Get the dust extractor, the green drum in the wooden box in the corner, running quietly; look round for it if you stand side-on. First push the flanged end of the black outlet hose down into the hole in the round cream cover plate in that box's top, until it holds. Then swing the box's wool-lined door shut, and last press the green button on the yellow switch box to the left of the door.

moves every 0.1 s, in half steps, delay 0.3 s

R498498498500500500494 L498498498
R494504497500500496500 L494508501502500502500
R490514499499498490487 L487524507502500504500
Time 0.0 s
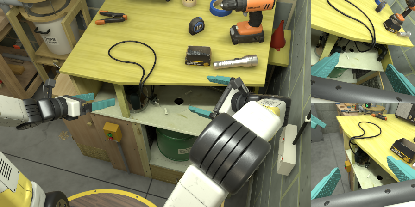C552 R520697410436546562555472578110e521613311 L438705416566550556575462446110e392601325

R482524500498496484500 L476548514503498508500
R474534499499496476493 L468570521504498515500
R472540501499496472500 L461580522504498517500
R472540499499496472493 L459582522506498517500
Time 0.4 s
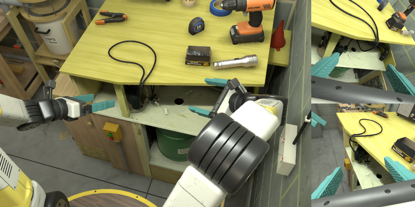C552 R519699410438550561553469579097e520613311 L436709417565551556576465445110e392601328

R472540499497496472500 L459584522506498517500
R472540499497496472494 L459584522506496517500
R474538501497496472500 L459582522506496519500
R474538499497496472494 L461582522506498519500
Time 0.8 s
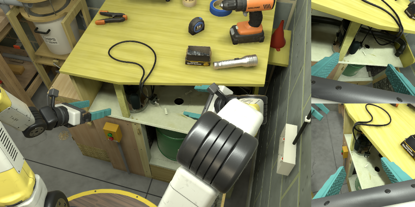C552 R513708410448562559543459581084e515611310 L427727423557557559580476445110e390606346

R474540499499496474500 L461582524506498517500
R474540501499496474500 L459582524504496517500
R478534500499498476500 L468568519504498515500
R482524498498498482500 L477548512505498511500
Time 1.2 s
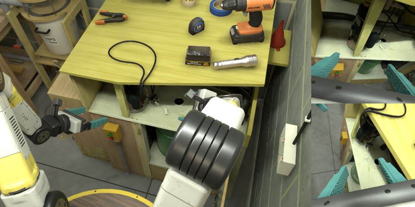C552 R507717411461573556530452583072e511609311 L418746428548561562583490446110e388617365

R490512497499498488500 L485526506503498506500
R496504498 L496508502
hold
hold
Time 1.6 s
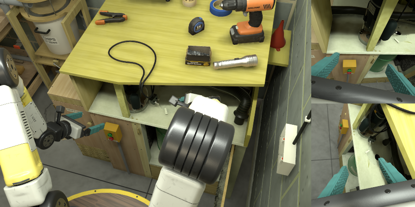C552 R502724411472579555520449584072e507608312 L412760432541564565585499447110e388629380

hold
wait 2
R500498496 L500496496
hold
hold
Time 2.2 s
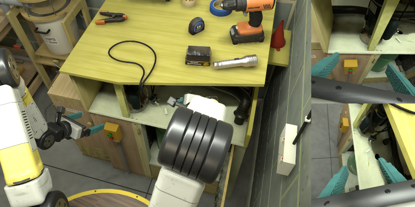C552 R502724411472579555520449584072e507608312 L411761432541564565585500447110e388630381

hold
R502500498
R504506498500498498500
R506514501499492492500
R512526503499486488500e501512530
R518538504500480484500e502516540
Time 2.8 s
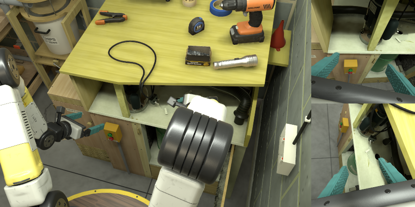C552 R502724411472579555520449584072e507608312 L411760432541564565585500447110e388629381

R522548504498474480500e501522548
R526556505497468474500e500526556
R530568503497462470500e497532564
R536576502496456465500e492538572
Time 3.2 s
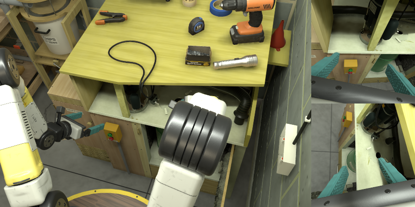C552 R505730412474581552506448585072e507610318 L411760432541564565585500447110e388629381

R540584498494450463500e488544577
R545588497492444459500e479550580
R551590493489438457500e471556583
R557588490487430454500e463564584
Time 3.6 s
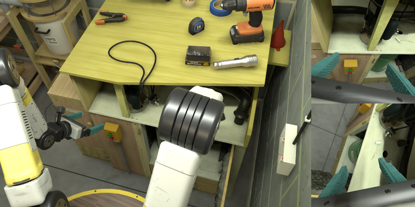C552 R512745413479588543469453583072e506617331 L411760432541564565585500447110e388629381

R561586491485424452500e455568582
R563578491481420452500e445574579
R567568491477414451500e438580574
R571556496473412451500e430584567
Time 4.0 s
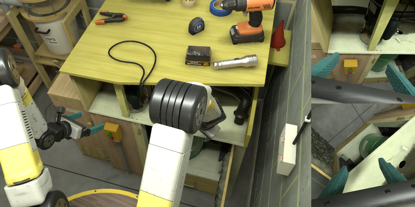C552 R523766413492595529422476558072e500630349 L411760432541564565585500447110e388629381

R570544502469410450500e427586561
R567530509465408452500e422588552
R562516519463410454500e421590544
R555504528461412456500e420590534
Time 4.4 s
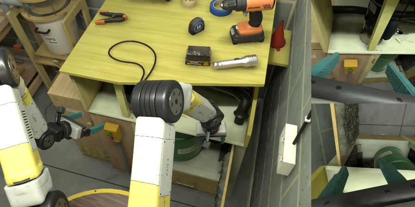C552 R538782412514598514401515497072e487646364 L411760432541564565585500447110e388629381

R546492537458414457500e423588524
R535482544456418457500e426584516
R525478547458426459500e431580509
R515474550460432461500e437576503
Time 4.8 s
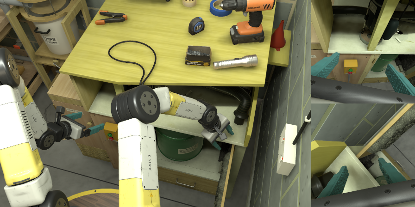C552 R552786417542591507438534429072e471665373 L411760432541564565585500447110e388629381

R507472551461438466500e446570500
R499474548465448468500e452564497
R495476544469456471500e460556494
R492478537475464475500e468546495
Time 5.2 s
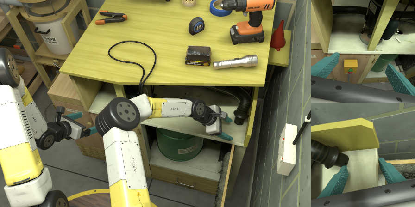C552 R557782428563577511499515401072e456681375 L411760432541564565585500447110e388629381

R491482529480472482500e476536495
R492488521485480486500e484528496
R497492512493488493500e492518497
R500496502498496498500e500510500
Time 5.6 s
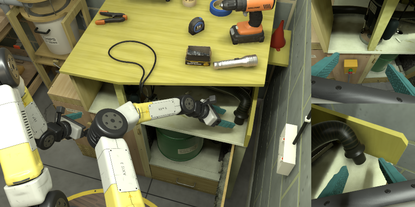C552 R556777438574565518534487407072e447692374 L411760432541564565585500447110e388629381

hold
hold
hold
R512502501502500500496
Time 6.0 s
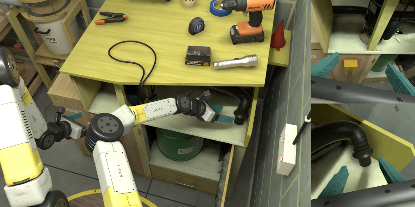C552 R555775442576561521542478412072e444696373 L411760432541564565585500447110e388629381

R525506507502500500494
R539512510500500502500
R549514515
R553514516
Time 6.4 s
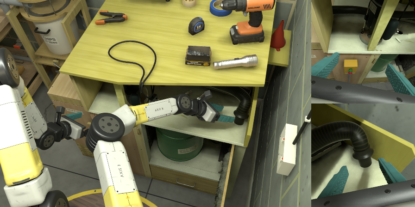C552 R556776442576561521542478412072e445696373 L411760432541564565585500447110e388629381

R551510516
R540508516
R531506515
R521502512
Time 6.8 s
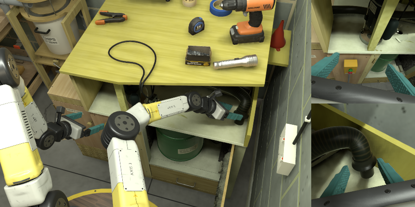C552 R567779446576562521542478412066e456699376 L411760432541564565585500447110e388629381

R513500505
R506498503
hold
hold
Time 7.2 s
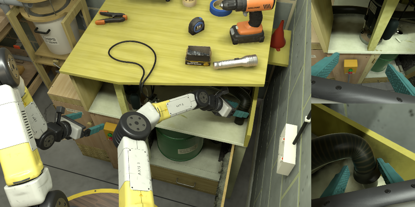C552 R573780450576562521542478412066e464702378 L411760432541564565585500447110e388629381

R502500498502500500460
R502500498502500502460
R500500496500500502460
R500500496500500500500
hold
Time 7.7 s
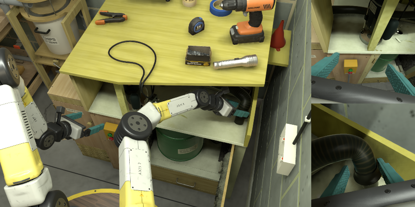C552 R573780450576562521542479412067e465702378 L411760432541564565585500447110e388629381

R500498498500500500460
R500498498500500500490
R500498498500500500490
R500498498502500500490
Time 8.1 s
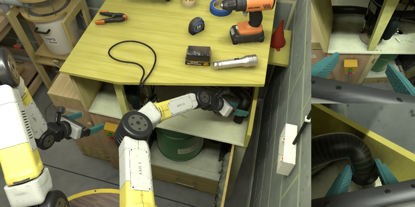C552 R573780450575562521542479412054e465702378 L411760432541564565585500447110e388629381

hold
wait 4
R490490501504498498500
R477484504510494497500
R463478508519488496500
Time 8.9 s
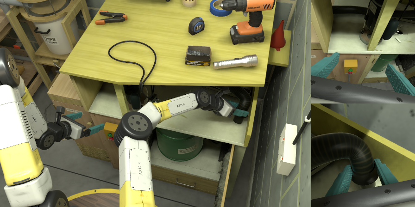C552 R573780450575562521542479412054e465702378 L411760432541564565585500447110e388629381

R453476509523484494500
R448480513523478494500
R448488513523474496500
R448492513521472496500e492458495
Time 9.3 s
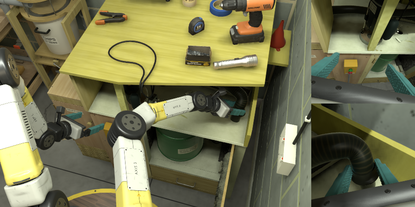C552 R569778451575559530546485413054e459699377 L411760432541564565585500447110e388629381

R446492514519470496500
R446492516517468496500
R446496518517466496500
R446498518515466496500
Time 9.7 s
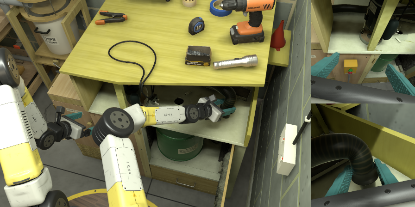C552 R557775454570550552561497421054e452691375 L411760432541564565585500447110e388629381

R446496518515466496500
R444496520513466495500
R442500520513466493500
R437500521511464493500e506522503
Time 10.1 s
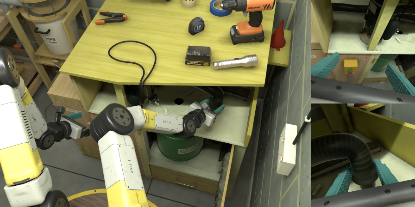C552 R545774458556540572578503438054e452686375 L411760432541564565585500447110e388629381

R437502521509464495500
R437504523507464495500
R435504523507464495500
R437506521507468495500
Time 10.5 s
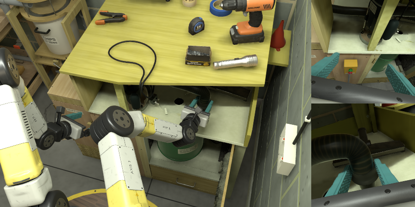C552 R531774462537531587591503460054e452689375 L411760432541564565585500447110e388629381

R446508520505472494500
R460508516502478496500
R475504509502486498500
R488502503
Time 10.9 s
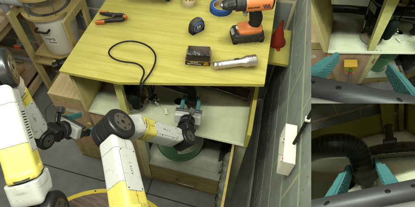C552 R517776468516525595599501483054e451695375 L411760432541564565585500447110e388629381

hold
hold
R484498514502494498500
R471498531503494494500
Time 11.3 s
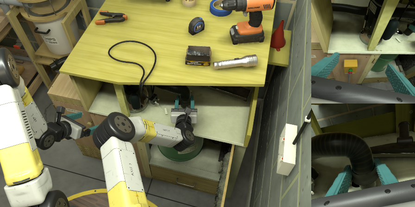C552 R511778470508524597600499492054e451698375 L411760432541564565585500447110e388629381

R468500535503496494500
R475502529503496494500
R484508516
R491510505
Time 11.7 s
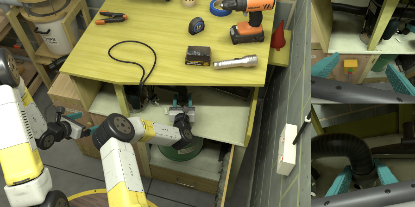C552 R508778474507523597600498493054e450700375 L411760432541564565585500447110e388629381

R494508495
R497506490
R499508492498496500500
R500512498
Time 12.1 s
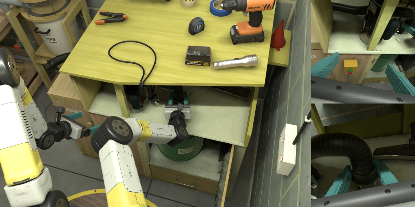C552 R504780478508522597600495493054e449703374 L411760432541564565585500447110e388629381

R500508500498496500500
hold
hold
hold
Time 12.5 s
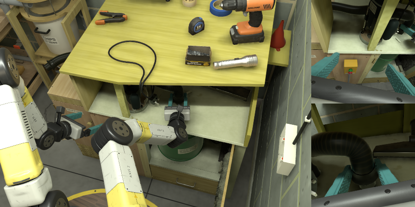C552 R504782477508523597600496493054e449704374 L411760432541564565585500447110e388629381

R500516500
R500530504
R498524502498496500500
R498510498494496499500
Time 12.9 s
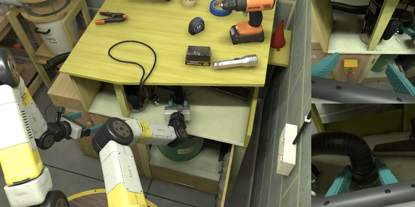C552 R504783477508523597600496493054e449704374 L411760432541564565585500447110e388629381

R500502496492496499500
R500502496492496501500
R500504498492498501500
R500506500492498499500
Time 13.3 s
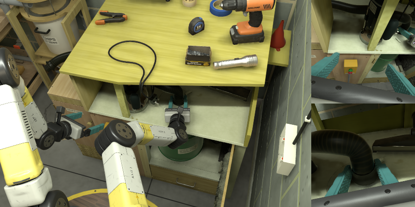C552 R504788478508525596600496493054e451707374 L411760432541564565585500447110e388629381

R500508502492496499500
R500508504490496499500
R500504502
hold
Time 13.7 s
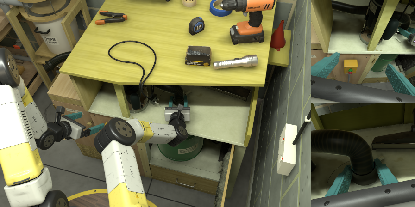C552 R504789479508531595600496493054e451705375 L411760432541564565585500447110e388629381

hold
hold
R500504498498496500500
R500512500496496500500
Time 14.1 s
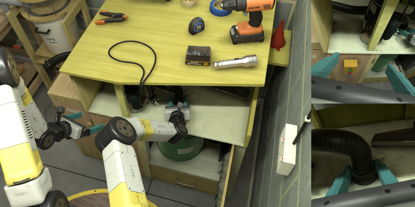C552 R504790480508535593600496493054e452704375 L411760432541564565585500447110e388629381

R500520498e518512504
R500522498
R500530496
R500538496
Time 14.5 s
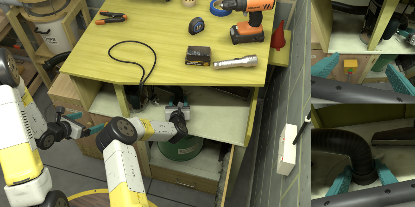C552 R504792480507536593600496494054e452704375 L411760432541564565585500447110e388629381

hold
hold
R500528498
R500516498
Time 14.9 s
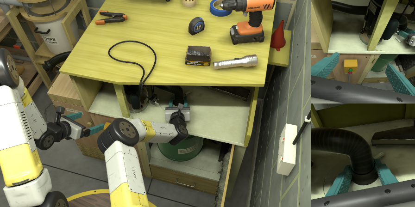C552 R504792480507533594600496494054e453706375 L411760432541564565585500447110e388629381

R500506498
R500496498
R500494498
hold
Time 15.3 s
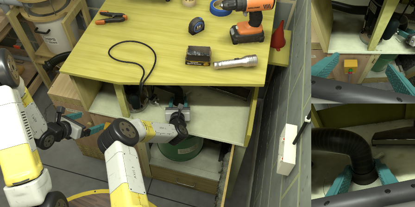C552 R504792480507534594600496494054e453706375 L411761432541564565585500447110e388629381

hold
hold
R498496496
R498498496500498498523
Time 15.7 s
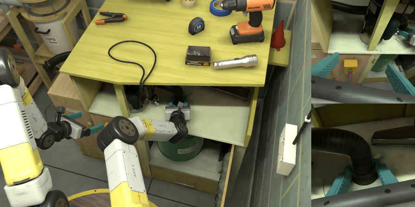C552 R504792480507537593600496494054e453704376 L411760432541564565585500447110e388629381

hold
hold
hold
R500500498
hold
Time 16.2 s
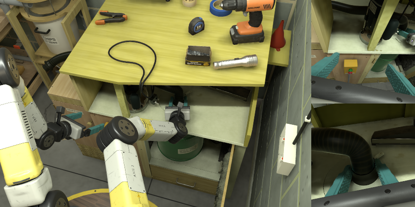C552 R504792480508537593600496493054e453704375 L411760432541564565585500447110e388629381

R503498494
R500492484
R499488474
R498492480
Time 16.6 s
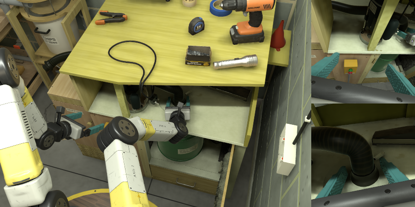C552 R504792480507537593600495495077e453704375 L411760432541564565585500447110e388629381

hold
R502498498
hold
hold
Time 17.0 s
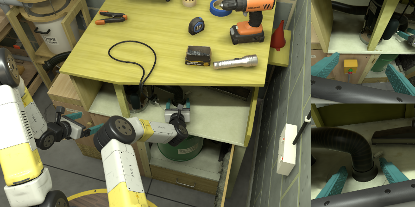C552 R504791476507537593600495495077e451702375 L411760432541564565585500447110e388629381

hold
R498484462500500502484
R496470425498500502460
R498464409496502502460
R505466402494504501460
R509466398490504503500e481442490
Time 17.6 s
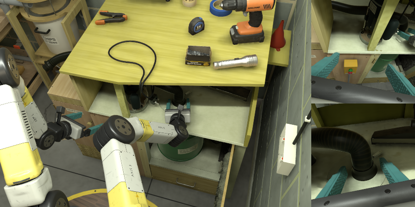C552 R504789473507537593600496495077e450700375 L411761432541564565585500447110e388629381

R511468399488506503460e489440491
R513472397488506503460
R519476399489504505468
R534490405489504505500
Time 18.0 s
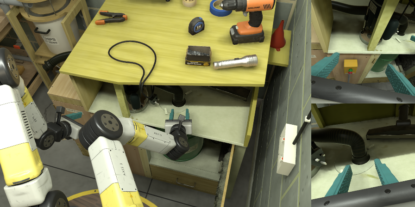C552 R505782452508542590600496492044e443688372 L411760432541564565585500447110e388629381

R548506409490506503500
R558516412490506503500
R564522414490504503500
R568524415492504503500
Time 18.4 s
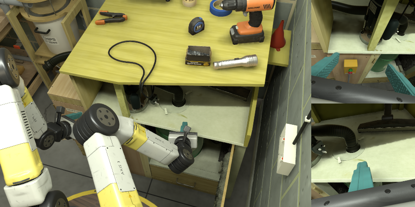C552 R510778430511550586599498489000e443679371 L411760432541564565585500447110e388629381

R568524415492504503500
R567524417492504503500
R565524417490506503500
R565524417490506503500
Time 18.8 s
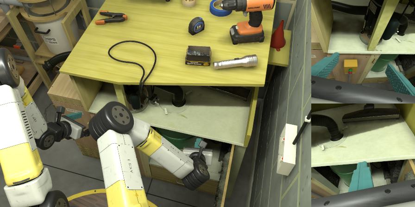C552 R525782412513556581599499485000e454684375 L411760432541564565585500447110e388629381

R566524415492504503500
R567524417492504503500
R565528420492504503500
R555540436492504501500
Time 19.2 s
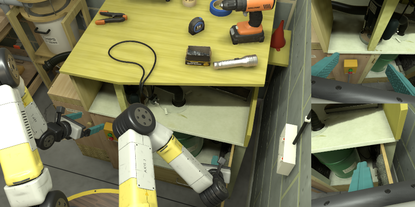C552 R540788394515563576598500481000e470693379 L411760432541564565585500447110e388629381

R543554454494504501500
R523564474496504502500
R499568490496502500500
R466554500498500500500
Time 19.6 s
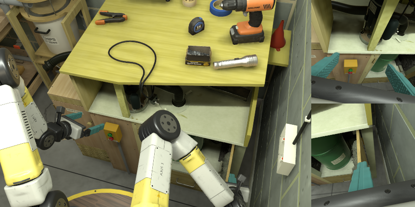C552 R554795377516568572598500478000e488703379 L411760432541564565585500447110e388629381

R437536505502498500500
R415520507504498498500
R396512511504496498500 L500500496500500500477
R395502521504496498500 L497512494500498500500
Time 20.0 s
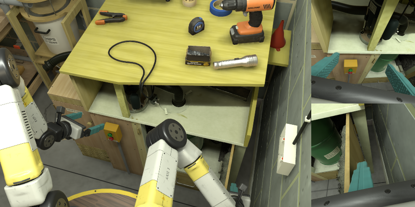C552 R554809374516570570597500477000e490713377 L411760432541564565585500447110e388629381

R398498531506496501500 L495530491502496500460
R403498542506496501500e428464500 L493556487504492498460
R408498552504494500500e430458496 L492578483506490497460
R415498563504494498500e430458494 L488590481506488497468
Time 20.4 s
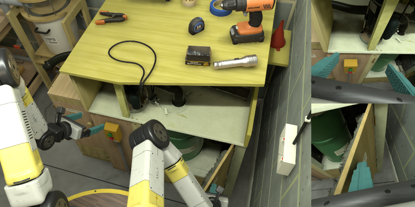C552 R533812377516567572598500479000e475712378 L411762431540564565585500448110e388630382

R420498570506494499500e437458491 L486594478506486497464
R429498579506496501500 L488596477508486497500
R437500584504496500500 L488596477508488499479
R444500591504496500500 L486596476506488499500
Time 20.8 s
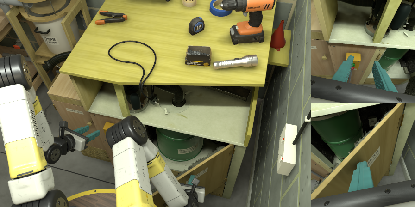C552 R513812388515564575598499481000e458704377 L409778428537561570589500454042e385650396

R456498594504496500500 L488594481506488497500
R466498593504496500500e490478497 L495586493506488497500
R476496590504498498500e498486500 L501574510504490498500
R485496583504498498500 L512560536
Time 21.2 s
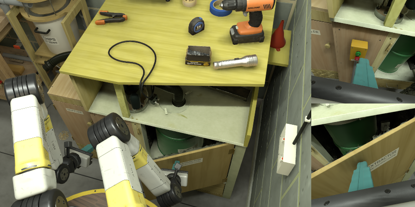C552 R498812407512561578599500484000e447696374 L406800424530556577593501463000e380682406

R490498575 L518550554
R495498564502498500500 L522542559500500500500
R496496552504498500500 L522536557
R502498538 L516526542
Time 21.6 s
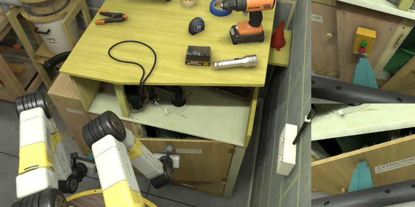C552 R491812427511559580599500487000e445692373 L406818427526553581595500469000e380702407

R503498526 L509516525
R502498516 L505506511
R503498510
hold
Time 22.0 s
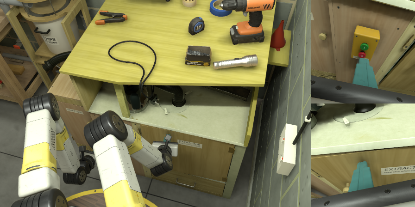C552 R490812440510558581599500488000e447693374 L410826439526553581595500469000e384706407

hold
R499494492 L505504513
R494486479e498488498 L509508527
R488480461 L512508534
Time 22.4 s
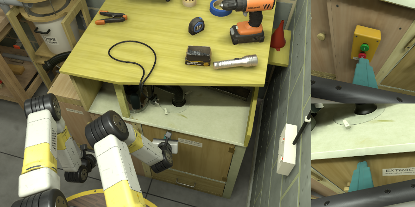C552 R490812442510558581599500488000e447693374 L411827441526553581595500469000e384707407

R483474450 L514506536
R480472446 L512502534
R484474446 L509500527
R486478458 L508498521
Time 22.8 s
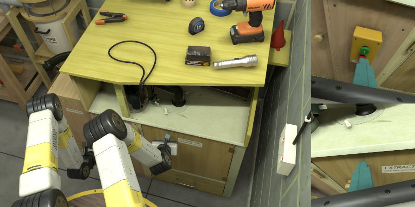C552 R489809438510558581599500488000e446690373 L413829446526553581595500469000e386707408

R491486471 L506496515
R496492483
hold
hold
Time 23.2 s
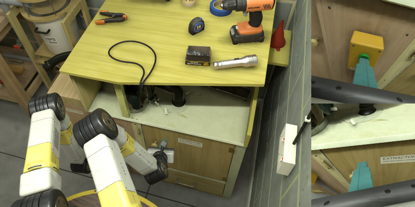C552 R485804427510558581599500488000e440685370 L415830452526553581595500469000e388707408

hold
hold
hold
hold
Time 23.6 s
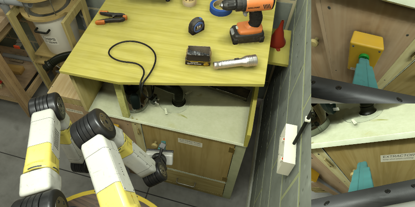C552 R484803425510558581599500488000e439685370 L415830452526554580595500469000e388707408

hold
R502498498500498500540 L499496494
R502498498500498500540e510500503 L493496475502500500540
R502498498500500500540e508500503 L483488448500500500540
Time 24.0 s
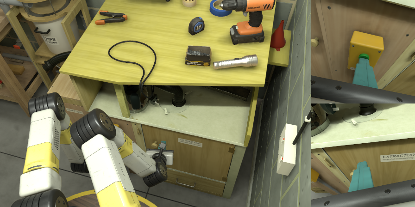C552 R484803425510558581599500488000e439685370 L415830452526554580595500469000e388707408

R500498498500500500540e502500500 L477480431500500500540
R500498498500500500540e502502500 L474470427502500500540
R500500498500500500540e502502500 L476466427502500498540
R500500498500500500540e502502500 L480470440500500498540
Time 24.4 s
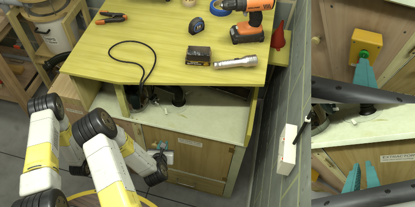C552 R485803425510558581599500488025e440684370 L413829447526553580595500469000e386706408

R500498498502500500527e502502500 L485476454500500500540
L493486475500500500537
hold
hold
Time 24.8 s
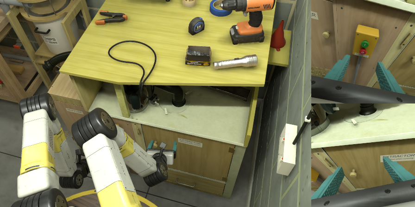C552 R485803425510558581599500488103e440684370 L408822432526553581595500469073e381705407

hold
hold
L500498498
R500498498
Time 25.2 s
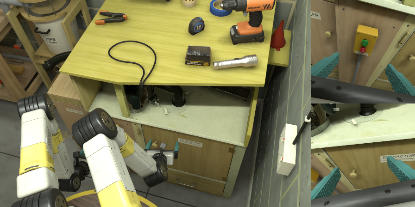C552 R485803425510557581599500488110e440685370 L407821429526553581595500469110e380704406

hold
hold
hold
R500498498
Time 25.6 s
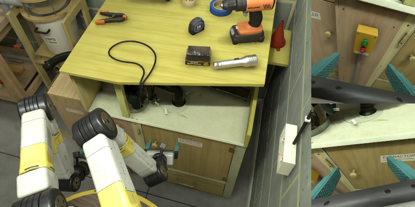C552 R485803425510557581599500488110e440685370 L407821429526553581595500469110e379704406

hold
hold
hold
hold
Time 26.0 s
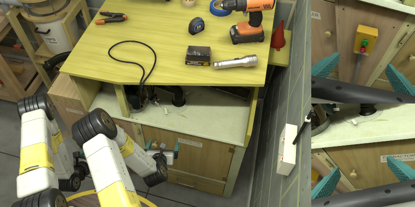C552 R485803425510557581599500488110e440685370 L407821429526553581595500469110e379704406

hold
hold
hold
hold
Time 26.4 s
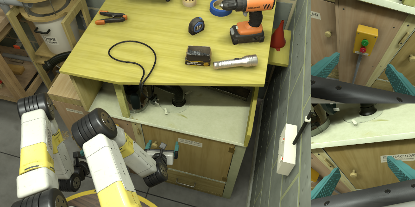C552 R484803425510557581599500488110e440685370 L407821429526553581595500469110e380704406

hold
hold
hold
hold
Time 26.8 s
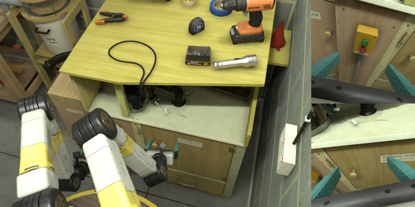C552 R484803425510557581599500488110e440685370 L407821429526553581595500469110e380704406

done
